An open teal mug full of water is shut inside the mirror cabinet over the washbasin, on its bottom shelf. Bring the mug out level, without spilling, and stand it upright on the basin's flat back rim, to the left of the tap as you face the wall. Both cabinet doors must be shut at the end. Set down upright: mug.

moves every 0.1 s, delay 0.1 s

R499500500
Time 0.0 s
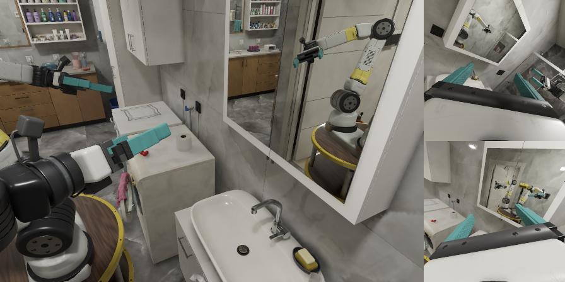C529 R471560356552507585579457456110e354548329 L406571467595507471477457413110e310540409

R501501501 L502500499
R504504502500500501500 L505501497501500501491
R508509505499501504500 L512503494502499503500
R514514508499501506500 L520505491504499505490
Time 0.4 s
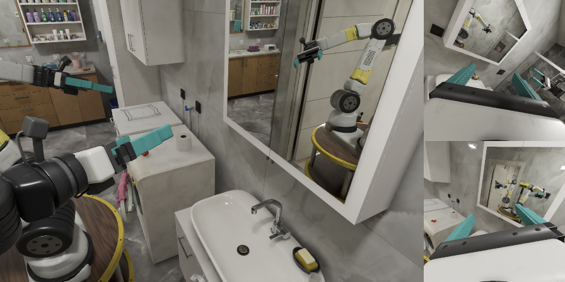C529 R473562357552509585580459456110e356547330 L409571466595510472478458412101e310540408

R520521512498501507500 L528507489505499506500
R526527517498502509500 L536509486506499507489
R529530519498503511500 L542512485506498508500
R531532520497502512500 L545514484506497509491
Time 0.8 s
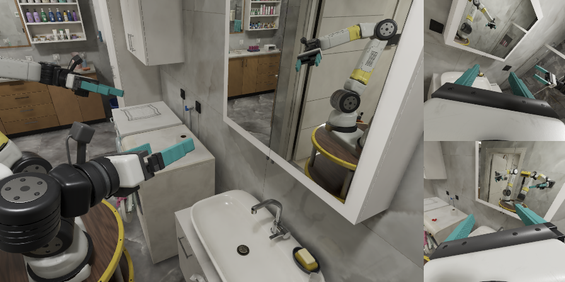C529 R482571363552517584583467455110e363543331 L422575461594520474483463409080e311540408

R532534521497502512500 L546515484507497508500
R533534521497503512500 L546515486507497508491
R532534521497503512500 L545516487506496507500
R531533520497503512500 L546516487505496506492
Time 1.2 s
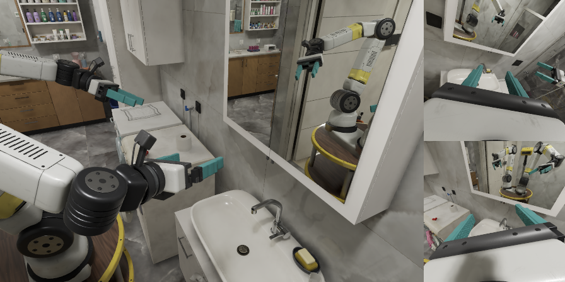C529 R497586372550530581586481453110e380537336 L443582455592535481491471405062e316537411

R530532520497502511500 L546517488505496506500
R528531519497502511500 L545518489506496505494
R524526516497502509500 L545519489505496504500
R519520513498502507500 L545519490505496504493
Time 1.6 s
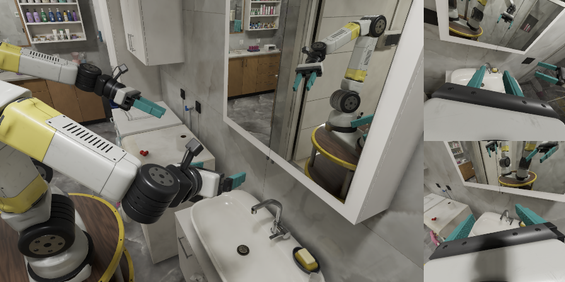C529 R512602382546543578587495451110e403534344 L467591449589545490500479402048e329533423

R513514509499502505500 L545519491505496503500
R507509506499501503500 L545519491504496503495
R503504503 L538518493504496502500
R500501501500500501500 L529513496503496501500
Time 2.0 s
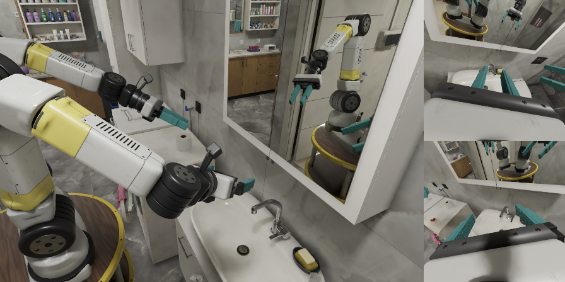C529 R517607385544547576587500450110e409534347 L486600445587549498506486401036e346532437

L522509497502497501500e527503513
L521508497502498501500e527503506
L527512496502497501495e534504506
L536518495503496501500
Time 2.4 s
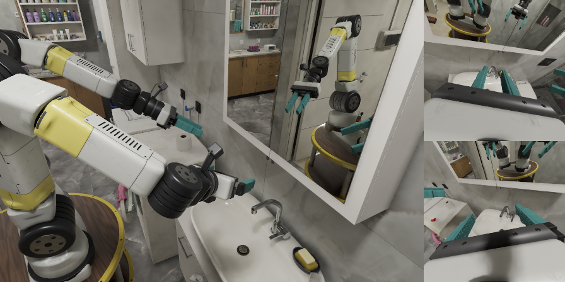C529 R516607385544547576586500450110e410534347 L498605443586551504511489401031e359534441

R499499500 L543521495504496501496
L544521495504495501500
L544521495503495500496
L544522496503495499500
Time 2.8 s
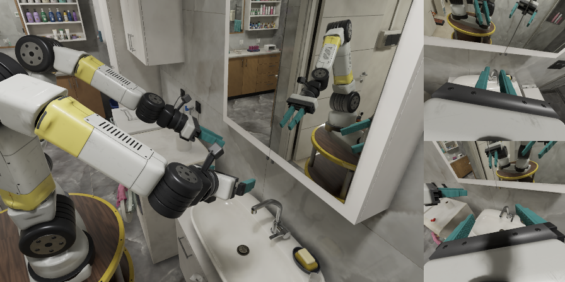C529 R517607385544547576586500450110e410534347 L518615441584552512518494402023e382540445

L542522497503495499497
L540521497503495499500
L535518498503496499500
L529514498502497499500
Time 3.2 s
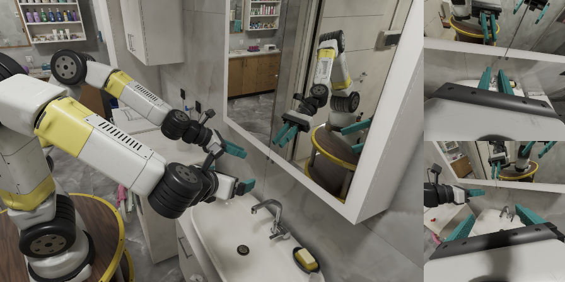C529 R517607385544547576586500450110e409534347 L534624439583551520524498403020e398548444

L520509499501498499500
L512506500501498499500
L506502500501499499497
L501500500
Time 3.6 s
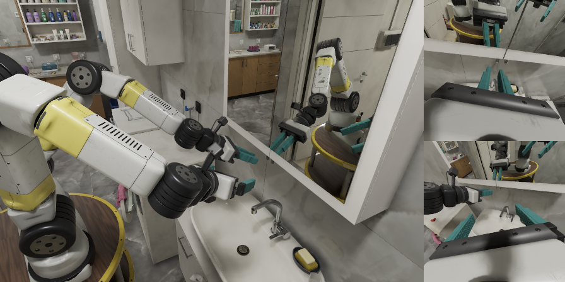C529 R517607385544547576586500450110e409534347 L543629439583550524527500404020e409556442

L498499500500500500497
L498499500500500500497
hold
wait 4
R497498500 L497498501
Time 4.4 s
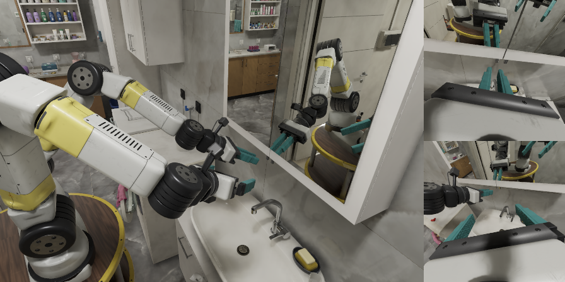C529 R517607385544547576587500450110e409534347 L543629439583550524527501404017e409556442

hold
hold
L498499500
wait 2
L502500501
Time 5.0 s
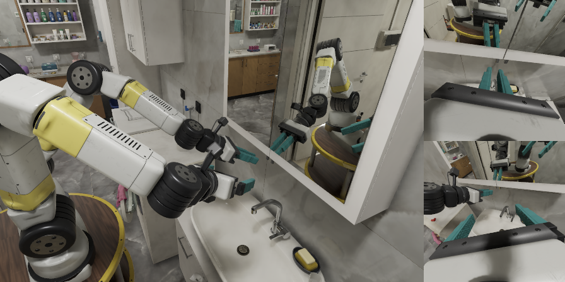C529 R516607385544547576587500450110e409534347 L542629439583550524527501404017e409555442

L506501501
L513504502
L519506504
L520506505
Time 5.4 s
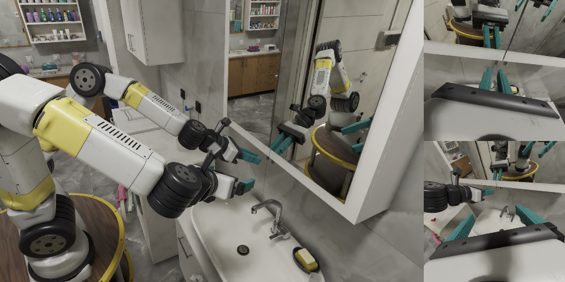C529 R516607385544547576587500450110e409534347 L547630440583550524527501404017e414560442

L517506504
L515505504
L513504504
L511503504
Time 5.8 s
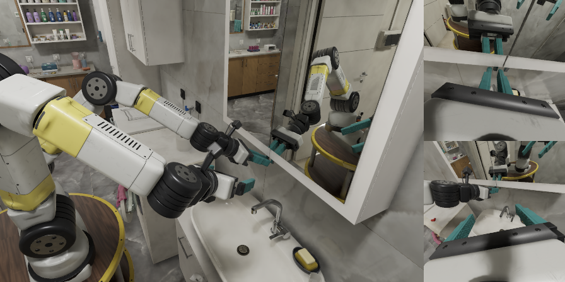C529 R516607385544547576587500450110e409534347 L556633442583550524527501404017e419566442

L508503503
hold
hold
hold
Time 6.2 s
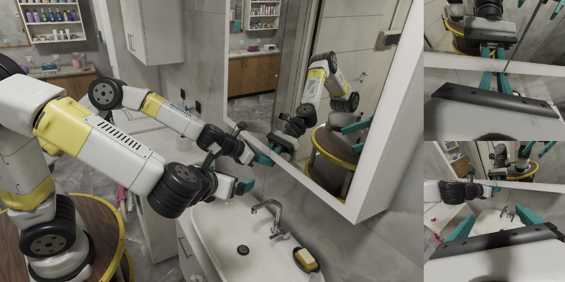C529 R516607385544547576587500450110e409534347 L559635442583550524527501404017e421568442

L499499500500500499483
L499499500
hold
hold
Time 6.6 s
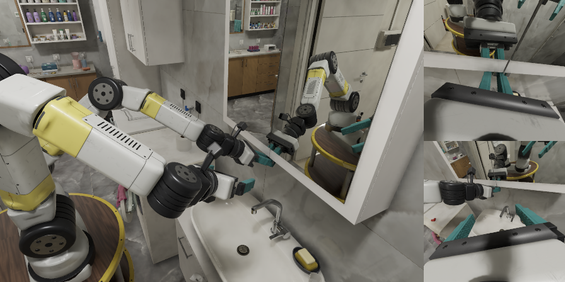C529 R516607385544547576587500450110e409534347 L559635443583550524527500404012e421568442

hold
L496498498500501500500
L492498496500503500500
L487498493500505500500
L481498491500507500500
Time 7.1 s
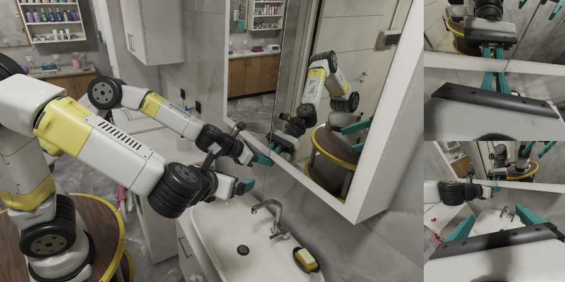C529 R516607385544547576587500450110e409534347 L557635442584550522525500403012e419566443

L474498488500509500500
L467498487500512500500
L460498486500514501500
L454499487500516501500
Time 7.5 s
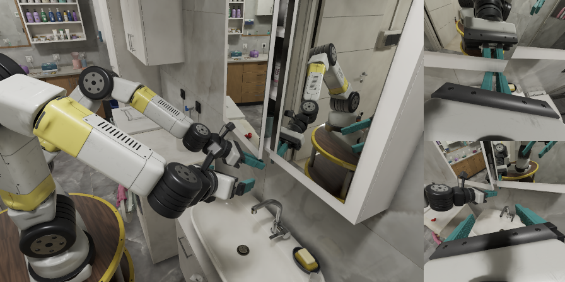C529 R516607385544547576587500450110e409534347 L545635436586550508510500400012e409558451

L450499489500517500500
L448499492500518500500
L449499495500518501500
L451499498500517501500
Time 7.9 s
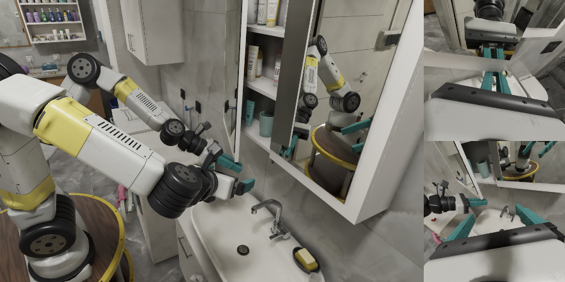C529 R516607385544547576587500450110e409534347 L523634432586549486483500401012e392556471

L456499500500515500500
L462498502500513500500
L470499502500511500500
L477499502500508500500
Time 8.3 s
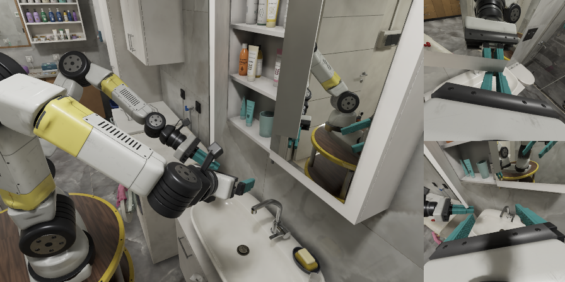C529 R516607385544547576587500450110e409534347 L507634432581550469465500406012e380559483

L484499501500506500500
L490499500500504500500
L495499499
hold
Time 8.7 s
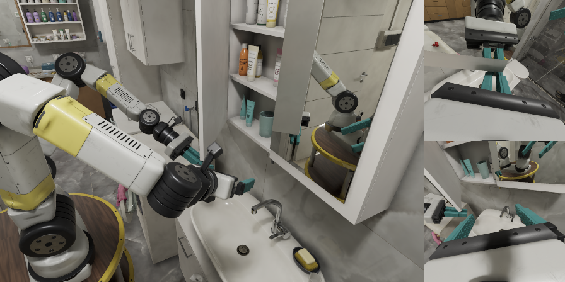C529 R516607385544547576587500450110e409534347 L499634434578550462457500410012e373561489

hold
R499499503500501499500 L495499499500502500500
R501499509500501499496 L490499500500504500500
R503499517501502499500 L483499503500506500500
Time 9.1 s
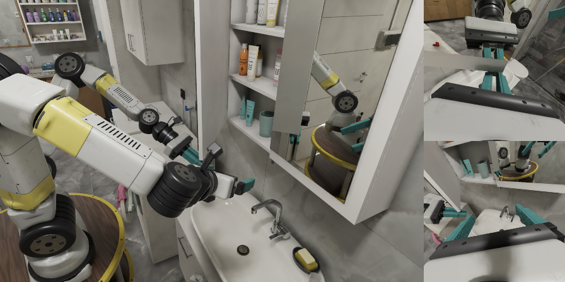C529 R516607386545547576586500449110e409534347 L498634434578550461456500410012e372561490

R506500524501503499491 L476499505500509500500
R508499533502504499500 L467499509500512500500
R510499541502505499494 L461499513500514500500
R511500546502506498500 L459499516500515500500
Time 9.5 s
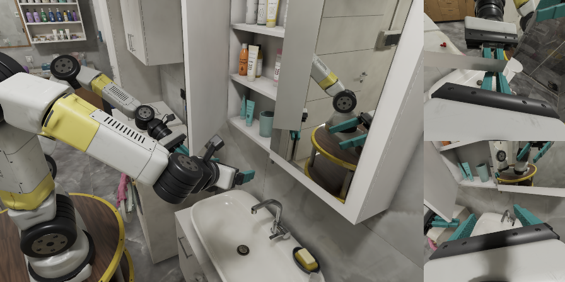C529 R520607399549545575584500445095e410534348 L486634438571550450442500418012e358567499

R512500548502507498494 L461499517500515500500e471517517
R512499548502507498500 L468499515500513500500e478516513
R512499548503506498494 L475499512500511500500e485512509
R513500548503506497500 L483499507500507500500e492508506
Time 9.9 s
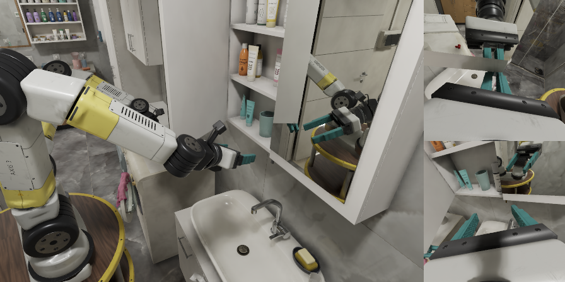C529 R526607420557541571578500438083e415534353 L471634446559550437427500432012e347573504

R514500548502507497495 L489499503500505500500
R514499547502507498500 L494499500
R515499547503506498497
R517499544502505498500
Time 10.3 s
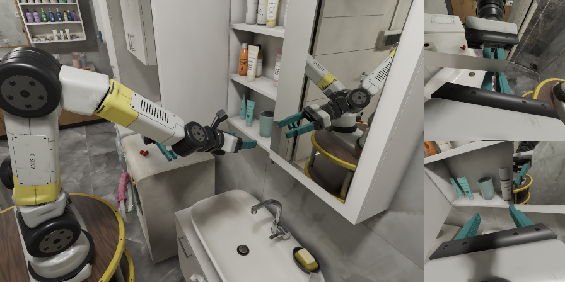C529 R533607442565537567572500430075e423535364 L467634449556550434424500436012e345574505

R519499540502504498500
R518499532
R516499523501502499500
R512498514
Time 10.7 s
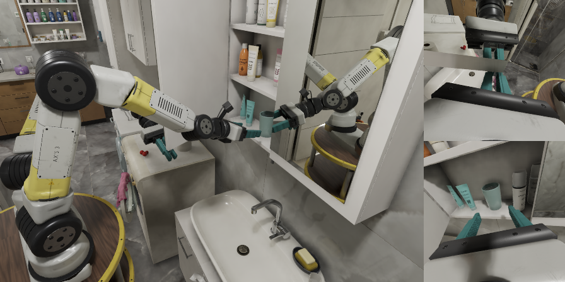C529 R541608459568535564568500427075e430538376 L467634449556550434424500435012e345574505

R507498508
hold
R501499499
hold
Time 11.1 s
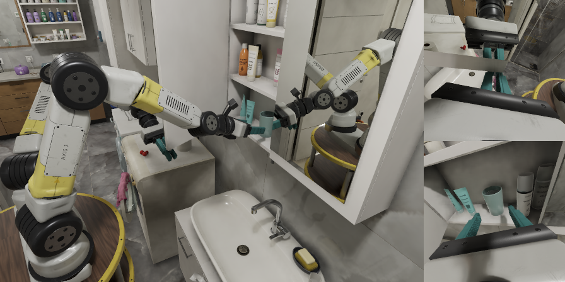C529 R544608462569534564568500426075e432539378 L467634449556550434424500435012e345574505

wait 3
R499499498
R500499497
hold
hold
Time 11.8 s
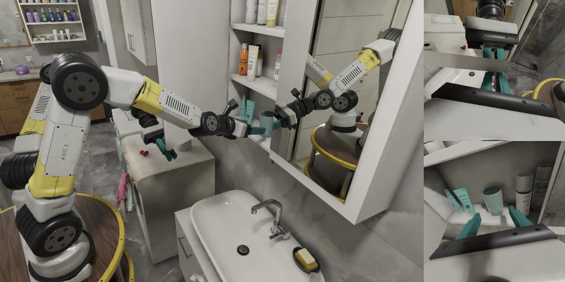C529 R544608462569534564568500426075e432539378 L467634449556550434424500435012e345574505

hold
R501500501500500500505
R504500503
R509501507
R514502510
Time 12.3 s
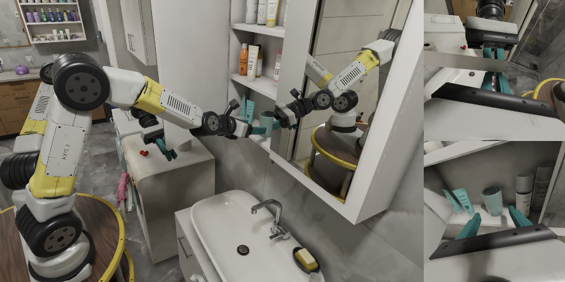C529 R546608463569534564568500426075e434540380 L467634449556550434424500435012e345574505

R518503514
R520503516
R520502518
R519502517500500500492
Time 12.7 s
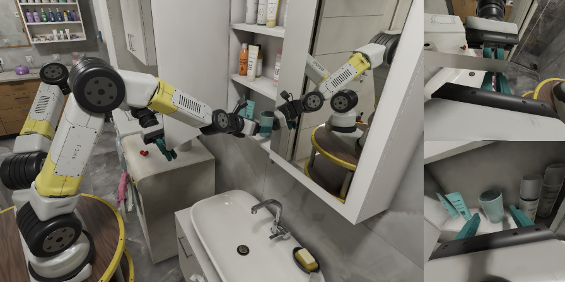C529 R554609470569534564568500426080e442545386 L467634449556550434424500435012e345574505

R517502514
R514501512
R509500509
R505499504
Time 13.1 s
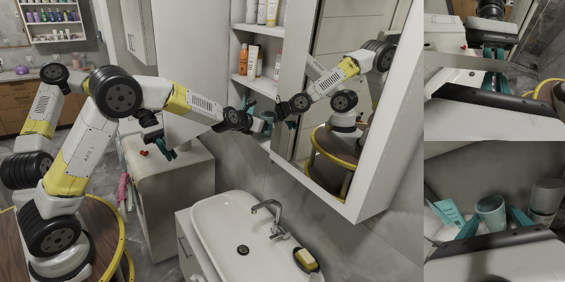C529 R562611477569535564568500426078e447549390 L467634449556550434424500435012e345574505

R502499501
hold
hold
R498499499500500500492
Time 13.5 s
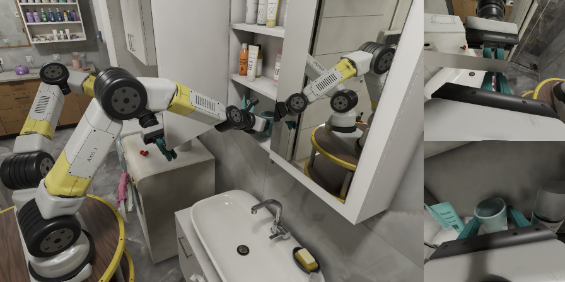C529 R563611478569535563568500426072e448550390 L467634449556550434424500435012e345574505

hold
R499499499500500500492
hold
hold
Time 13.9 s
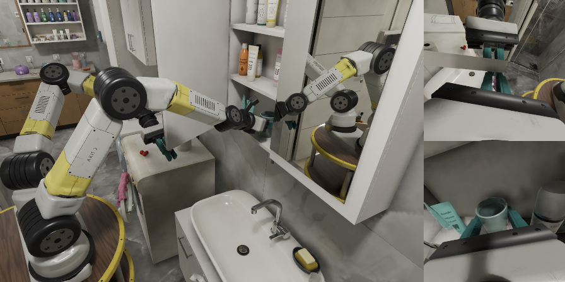C529 R563611478569535563568500426063e448550390 L467634449556550434424500435012e345574505

R499498499
R499496499500500500492
R499493499
R499491499501500499500
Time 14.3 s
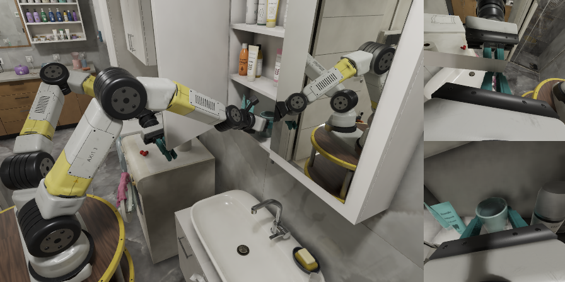C529 R563610478569535563568500426063e448550389 L467634449556550434424500435012e345574505

R499492499
R498493499
R499494498
hold
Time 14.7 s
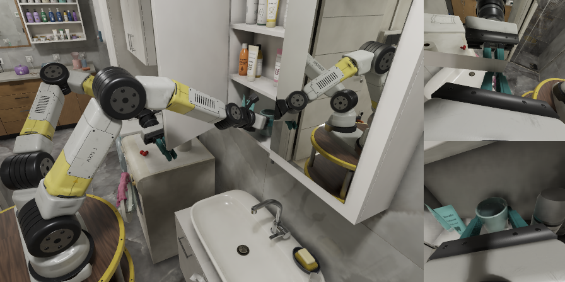C529 R563608478569534563568500426063e448549389 L467634449556550434424500435012e345574505

hold
hold
hold
hold
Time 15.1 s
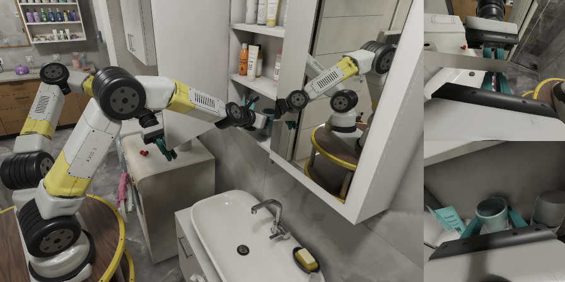C529 R563608478569534564568500426063e448549389 L467634449556550434424500435012e345574505

R496498497
R493498494500499500500
R489498490
R485499486500498500500
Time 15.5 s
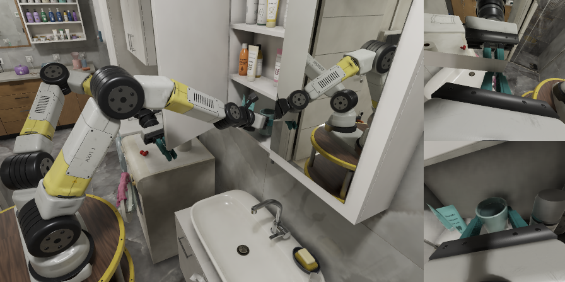C529 R561607476569534564568500427063e446548387 L467634449556550434424500435012e345574505

R479499482
R475499477500498500500
R471498474500497500500
R468499471500496500500
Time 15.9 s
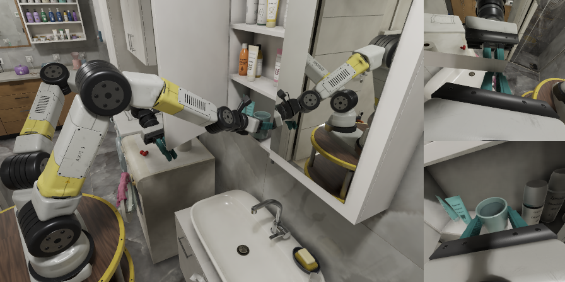C529 R552608468567534566570500429063e438542379 L467634449556550434423500436012e345574505

R468501472500496500500
R471503475500497500500
R476509481500498500500
R481516487500498500500
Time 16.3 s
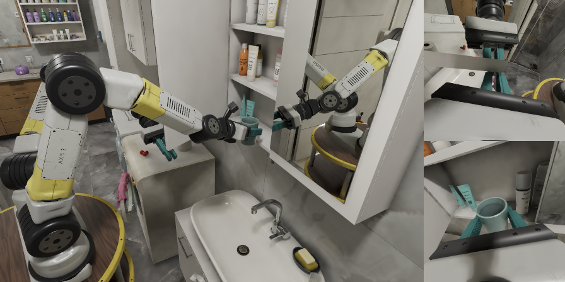C529 R539609456564534569574500432063e431538370 L467634449556550434423500436012e345574505

R486524494
R490532499500499500500
R493539504
R495544507
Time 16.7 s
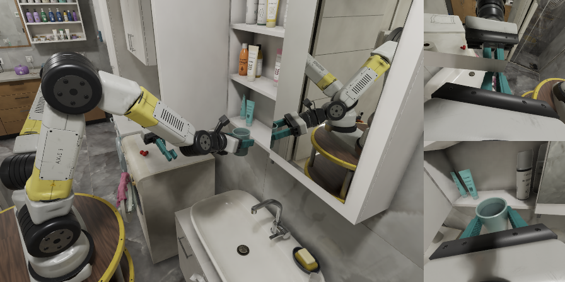C529 R533622455562534570575500434063e435540375 L467634449556550434424500436012e345574505

R497548510
R499549510
R502549512
R506548515500499500500
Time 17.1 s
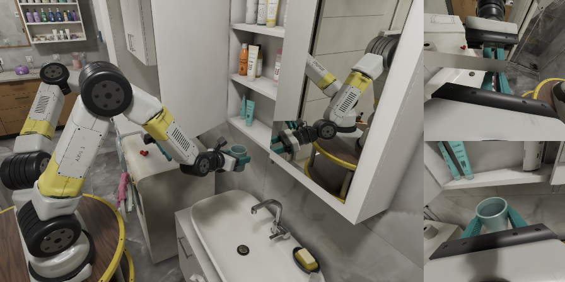C529 R533641459562534571575500434063e444546385 L467634449556550434424500435012e345574505

R510545518
R514543519500499500500
R519540521500499500500
R522538523500499500500
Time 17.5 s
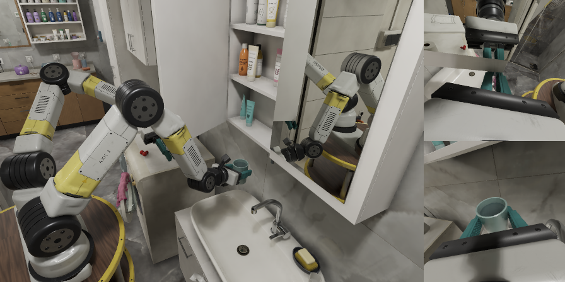C529 R537662467561534571576500435063e457561400 L467634449556550434424500435012e345574505

R525535524500499500500
R526533524500498500500
R524533522
R521533519500499500500
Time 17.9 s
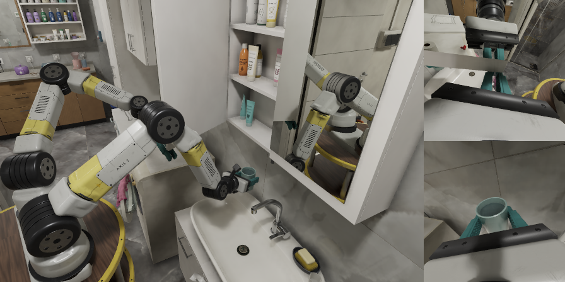C529 R550681480559534573578500437063e470584411 L467634449556550434424500435012e345574505

R516533514
R511533509
R506531504
R502528501
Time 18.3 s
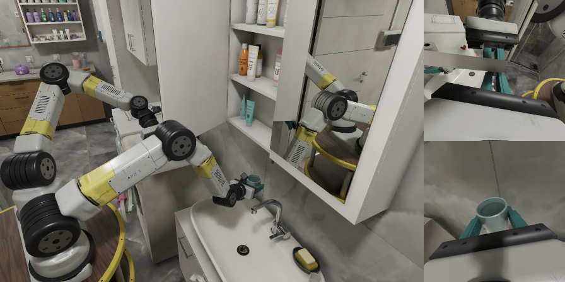C529 R556695485558534573578500438063e475597414 L467634449556550434424500435012e345574505

R500523499
R499518499
R499512499
R500508499
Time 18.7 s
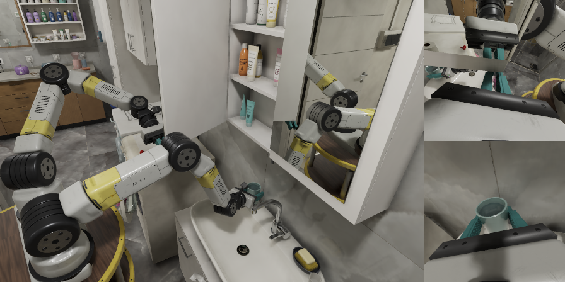C529 R557707486559534573578500438063e477607416 L467634449556550434424500435012e345574505

R500506499
R499506499
R499504499
R499504499
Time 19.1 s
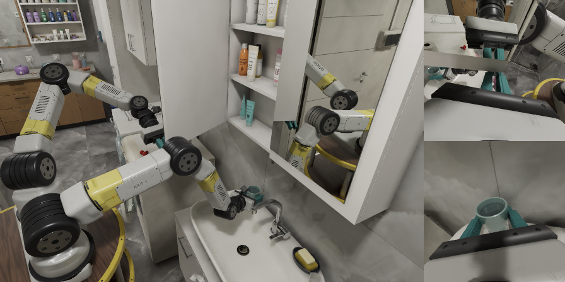C529 R557711486559534573578500438063e478611416 L467634449556550434424500435012e345574505

R499504498
hold
hold
hold
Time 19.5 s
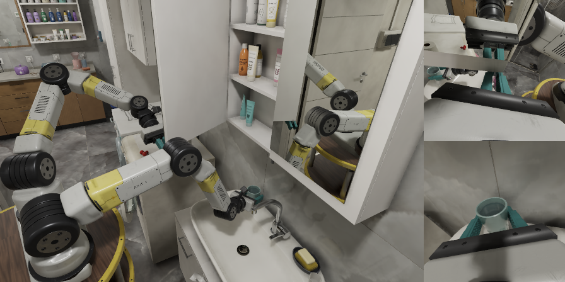C529 R557711486559533574578500438063e478611416 L467634449556550434424500435012e345574505

R499504498499499501528
R499505498
hold
hold
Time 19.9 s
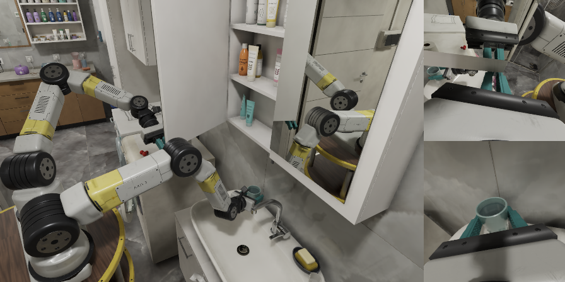C529 R557711486558534574579500438063e478612416 L467634449556550434424500435012e345574505

hold
hold
hold
R497498497
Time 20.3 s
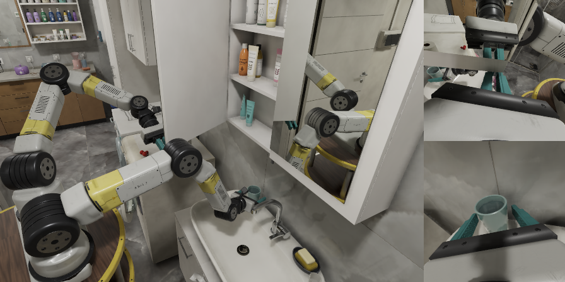C529 R557713486558535574579500438091e478612416 L467634449556550434424500435012e345574505

R495497494
R491496489
R486495482e498491499
R481492475
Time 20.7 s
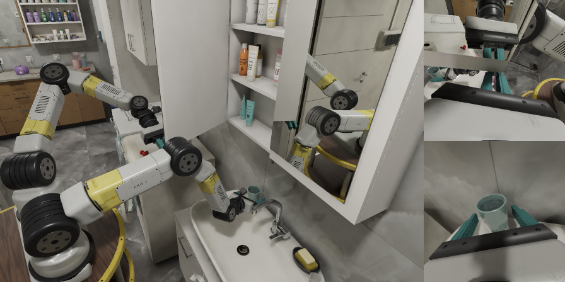C529 R554712482558535574579500438091e478608415 L467634449556550434424500435012e345574505

R476491471
R474489468 L501499495500500500500
R472488466 L504499492500499500500
R470488464 L511499488500496500500
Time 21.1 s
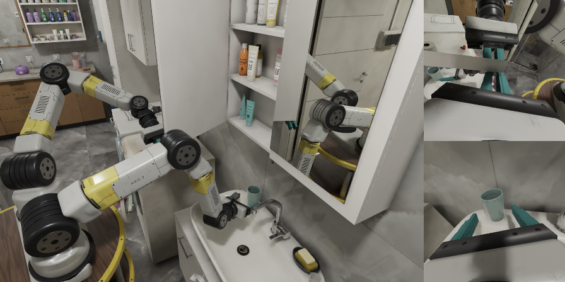C529 R543708469558535574579500438091e477599411 L468634448556550435424500435012e346573504

R469488462 L518499484500493500500
R472486459e500484487 L527499480500490500500
R477484456501500500500e501484484 L535499478500487500500
R485482453e503485478 L542499477499485499500
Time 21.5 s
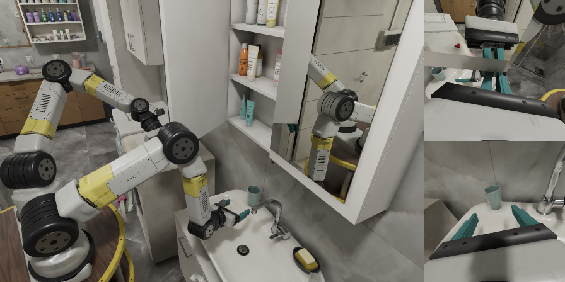C529 R530702452558535574578500438091e477590404 L478634442565551443434500425012e355567499

R493481452 L547499479499483499500
R499480452 L550499482500483500500
R503480451 L551499486500483500500
R506480453 L551499490500482499500
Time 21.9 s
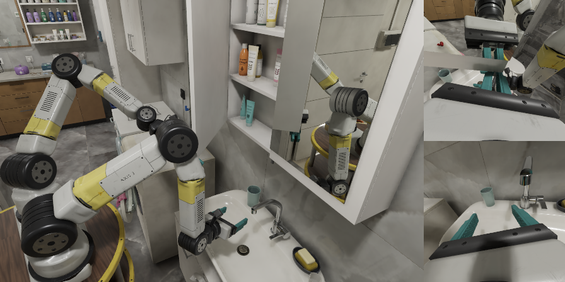C529 R528694434558534574578500438091e478584395 L496634434576551459453500412012e370561490

R507480456 L551499494500482499500
R505483461 L552500498500482499500
R504487468e499493485 L552500502500482499500
R503490478 L551500506500483500500
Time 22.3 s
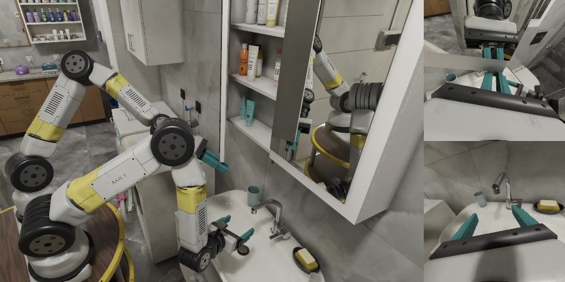C529 R530686412558534574578500438091e478577381 L523634432585550485483500401012e395555465

R501493487 L551500510500483500500
R500496493 L548500513500483499500
L543500515500484499500e535516458
L535499514500487499500
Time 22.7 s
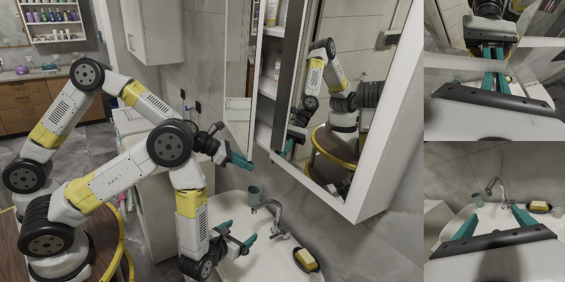C529 R531684407558534574578500438091e478576379 L542634435586551505506500400012e408557449

L527499512500489499500
L519499509500492499500
L512499506500496499500
L507499504500498499500
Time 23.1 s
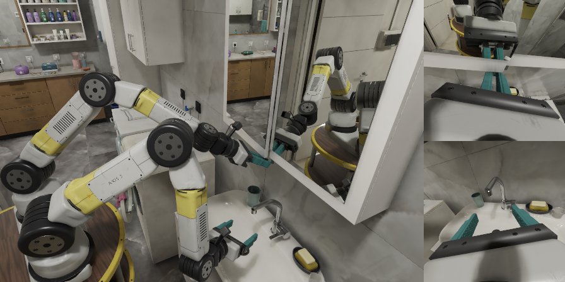C529 R531684407558534574578500438091e478576379 L556634441584550521524500403012e419564437

L505500503500498499510
L503500502500499500505
L500500500500500500500
hold
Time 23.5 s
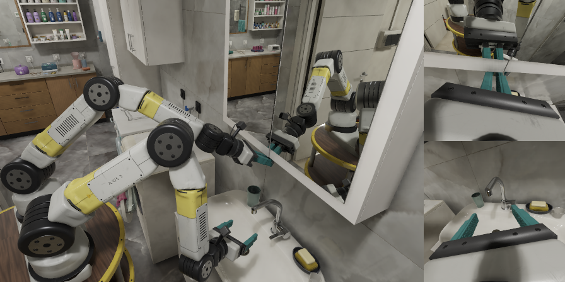C529 R531684407558534574578500438091e478576379 L558634442583550523526500404012e420566437

hold
L497499500
R499499500 L494498500
L489495498
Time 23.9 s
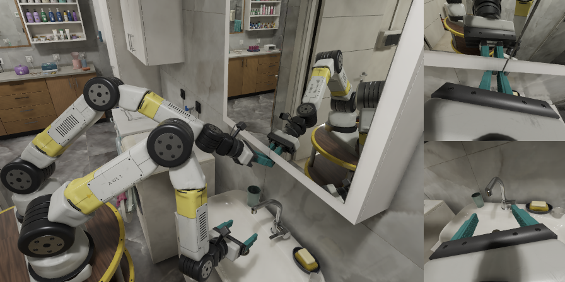C529 R531684407558534574578500438091e478576379 L558634442584550523526500403017e420565437

L483493496500500500513
L477491494
L473490493500500500540
L470489493500500500540
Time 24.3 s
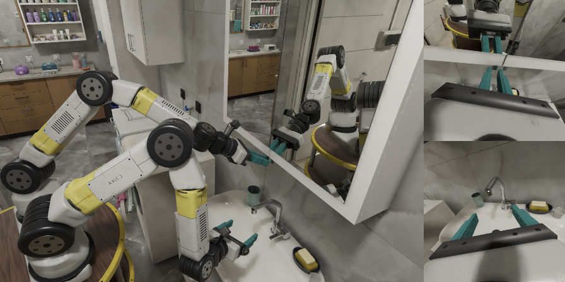C529 R531684407558534574579500438091e478576379 L550631440584550522526500403018e413558437

L468488492500499500540
L470488492500500500533
L475491493500500500521
L482494496
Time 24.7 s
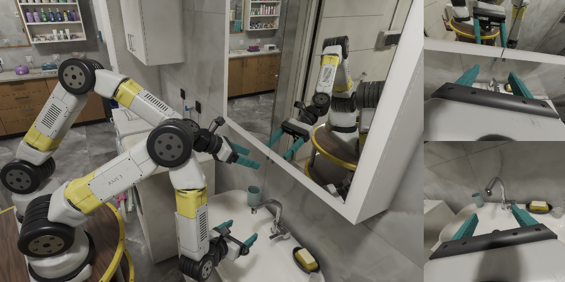C529 R531683407558534574579500438091e478576379 L538626436584550523526500403090e403550436

L488496497
L493497499
hold
hold
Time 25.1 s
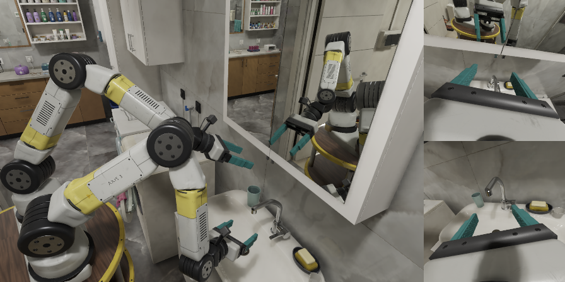C529 R532684407558534574579500438091e478576379 L533625435584550523526500404090e401548436

hold
hold
hold
R498498502
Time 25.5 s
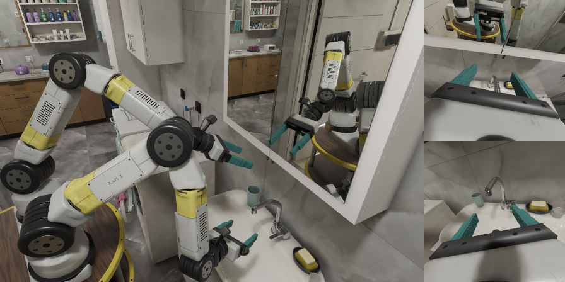C529 R531684407558534574578500438091e478576379 L534625435584550523526500404090e401548436

hold
hold
hold
hold
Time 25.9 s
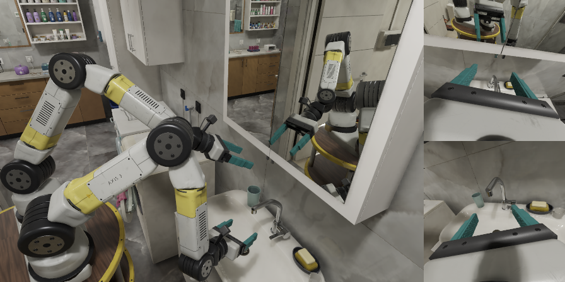C529 R531683407558534574578500438091e478576379 L534625435584550523526500404090e401548436

hold
hold
hold
hold
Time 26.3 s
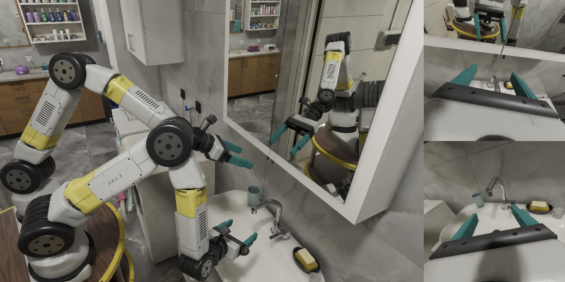C529 R531683407558534574578500438091e478576379 L534625435584550523526500404090e401548436

hold
hold
hold
hold
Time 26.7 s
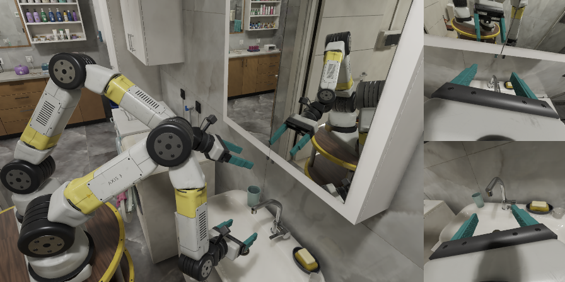C529 R531683407558534574578500438091e478576379 L534625435584550523526500404090e401548436

hold
hold
hold
hold
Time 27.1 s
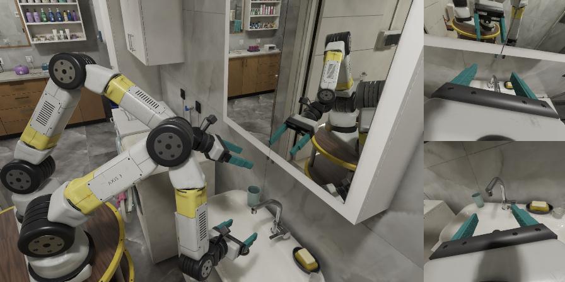C529 R531683407558534574578500438091e478576379 L534625435584550523526500404090e401548436

done
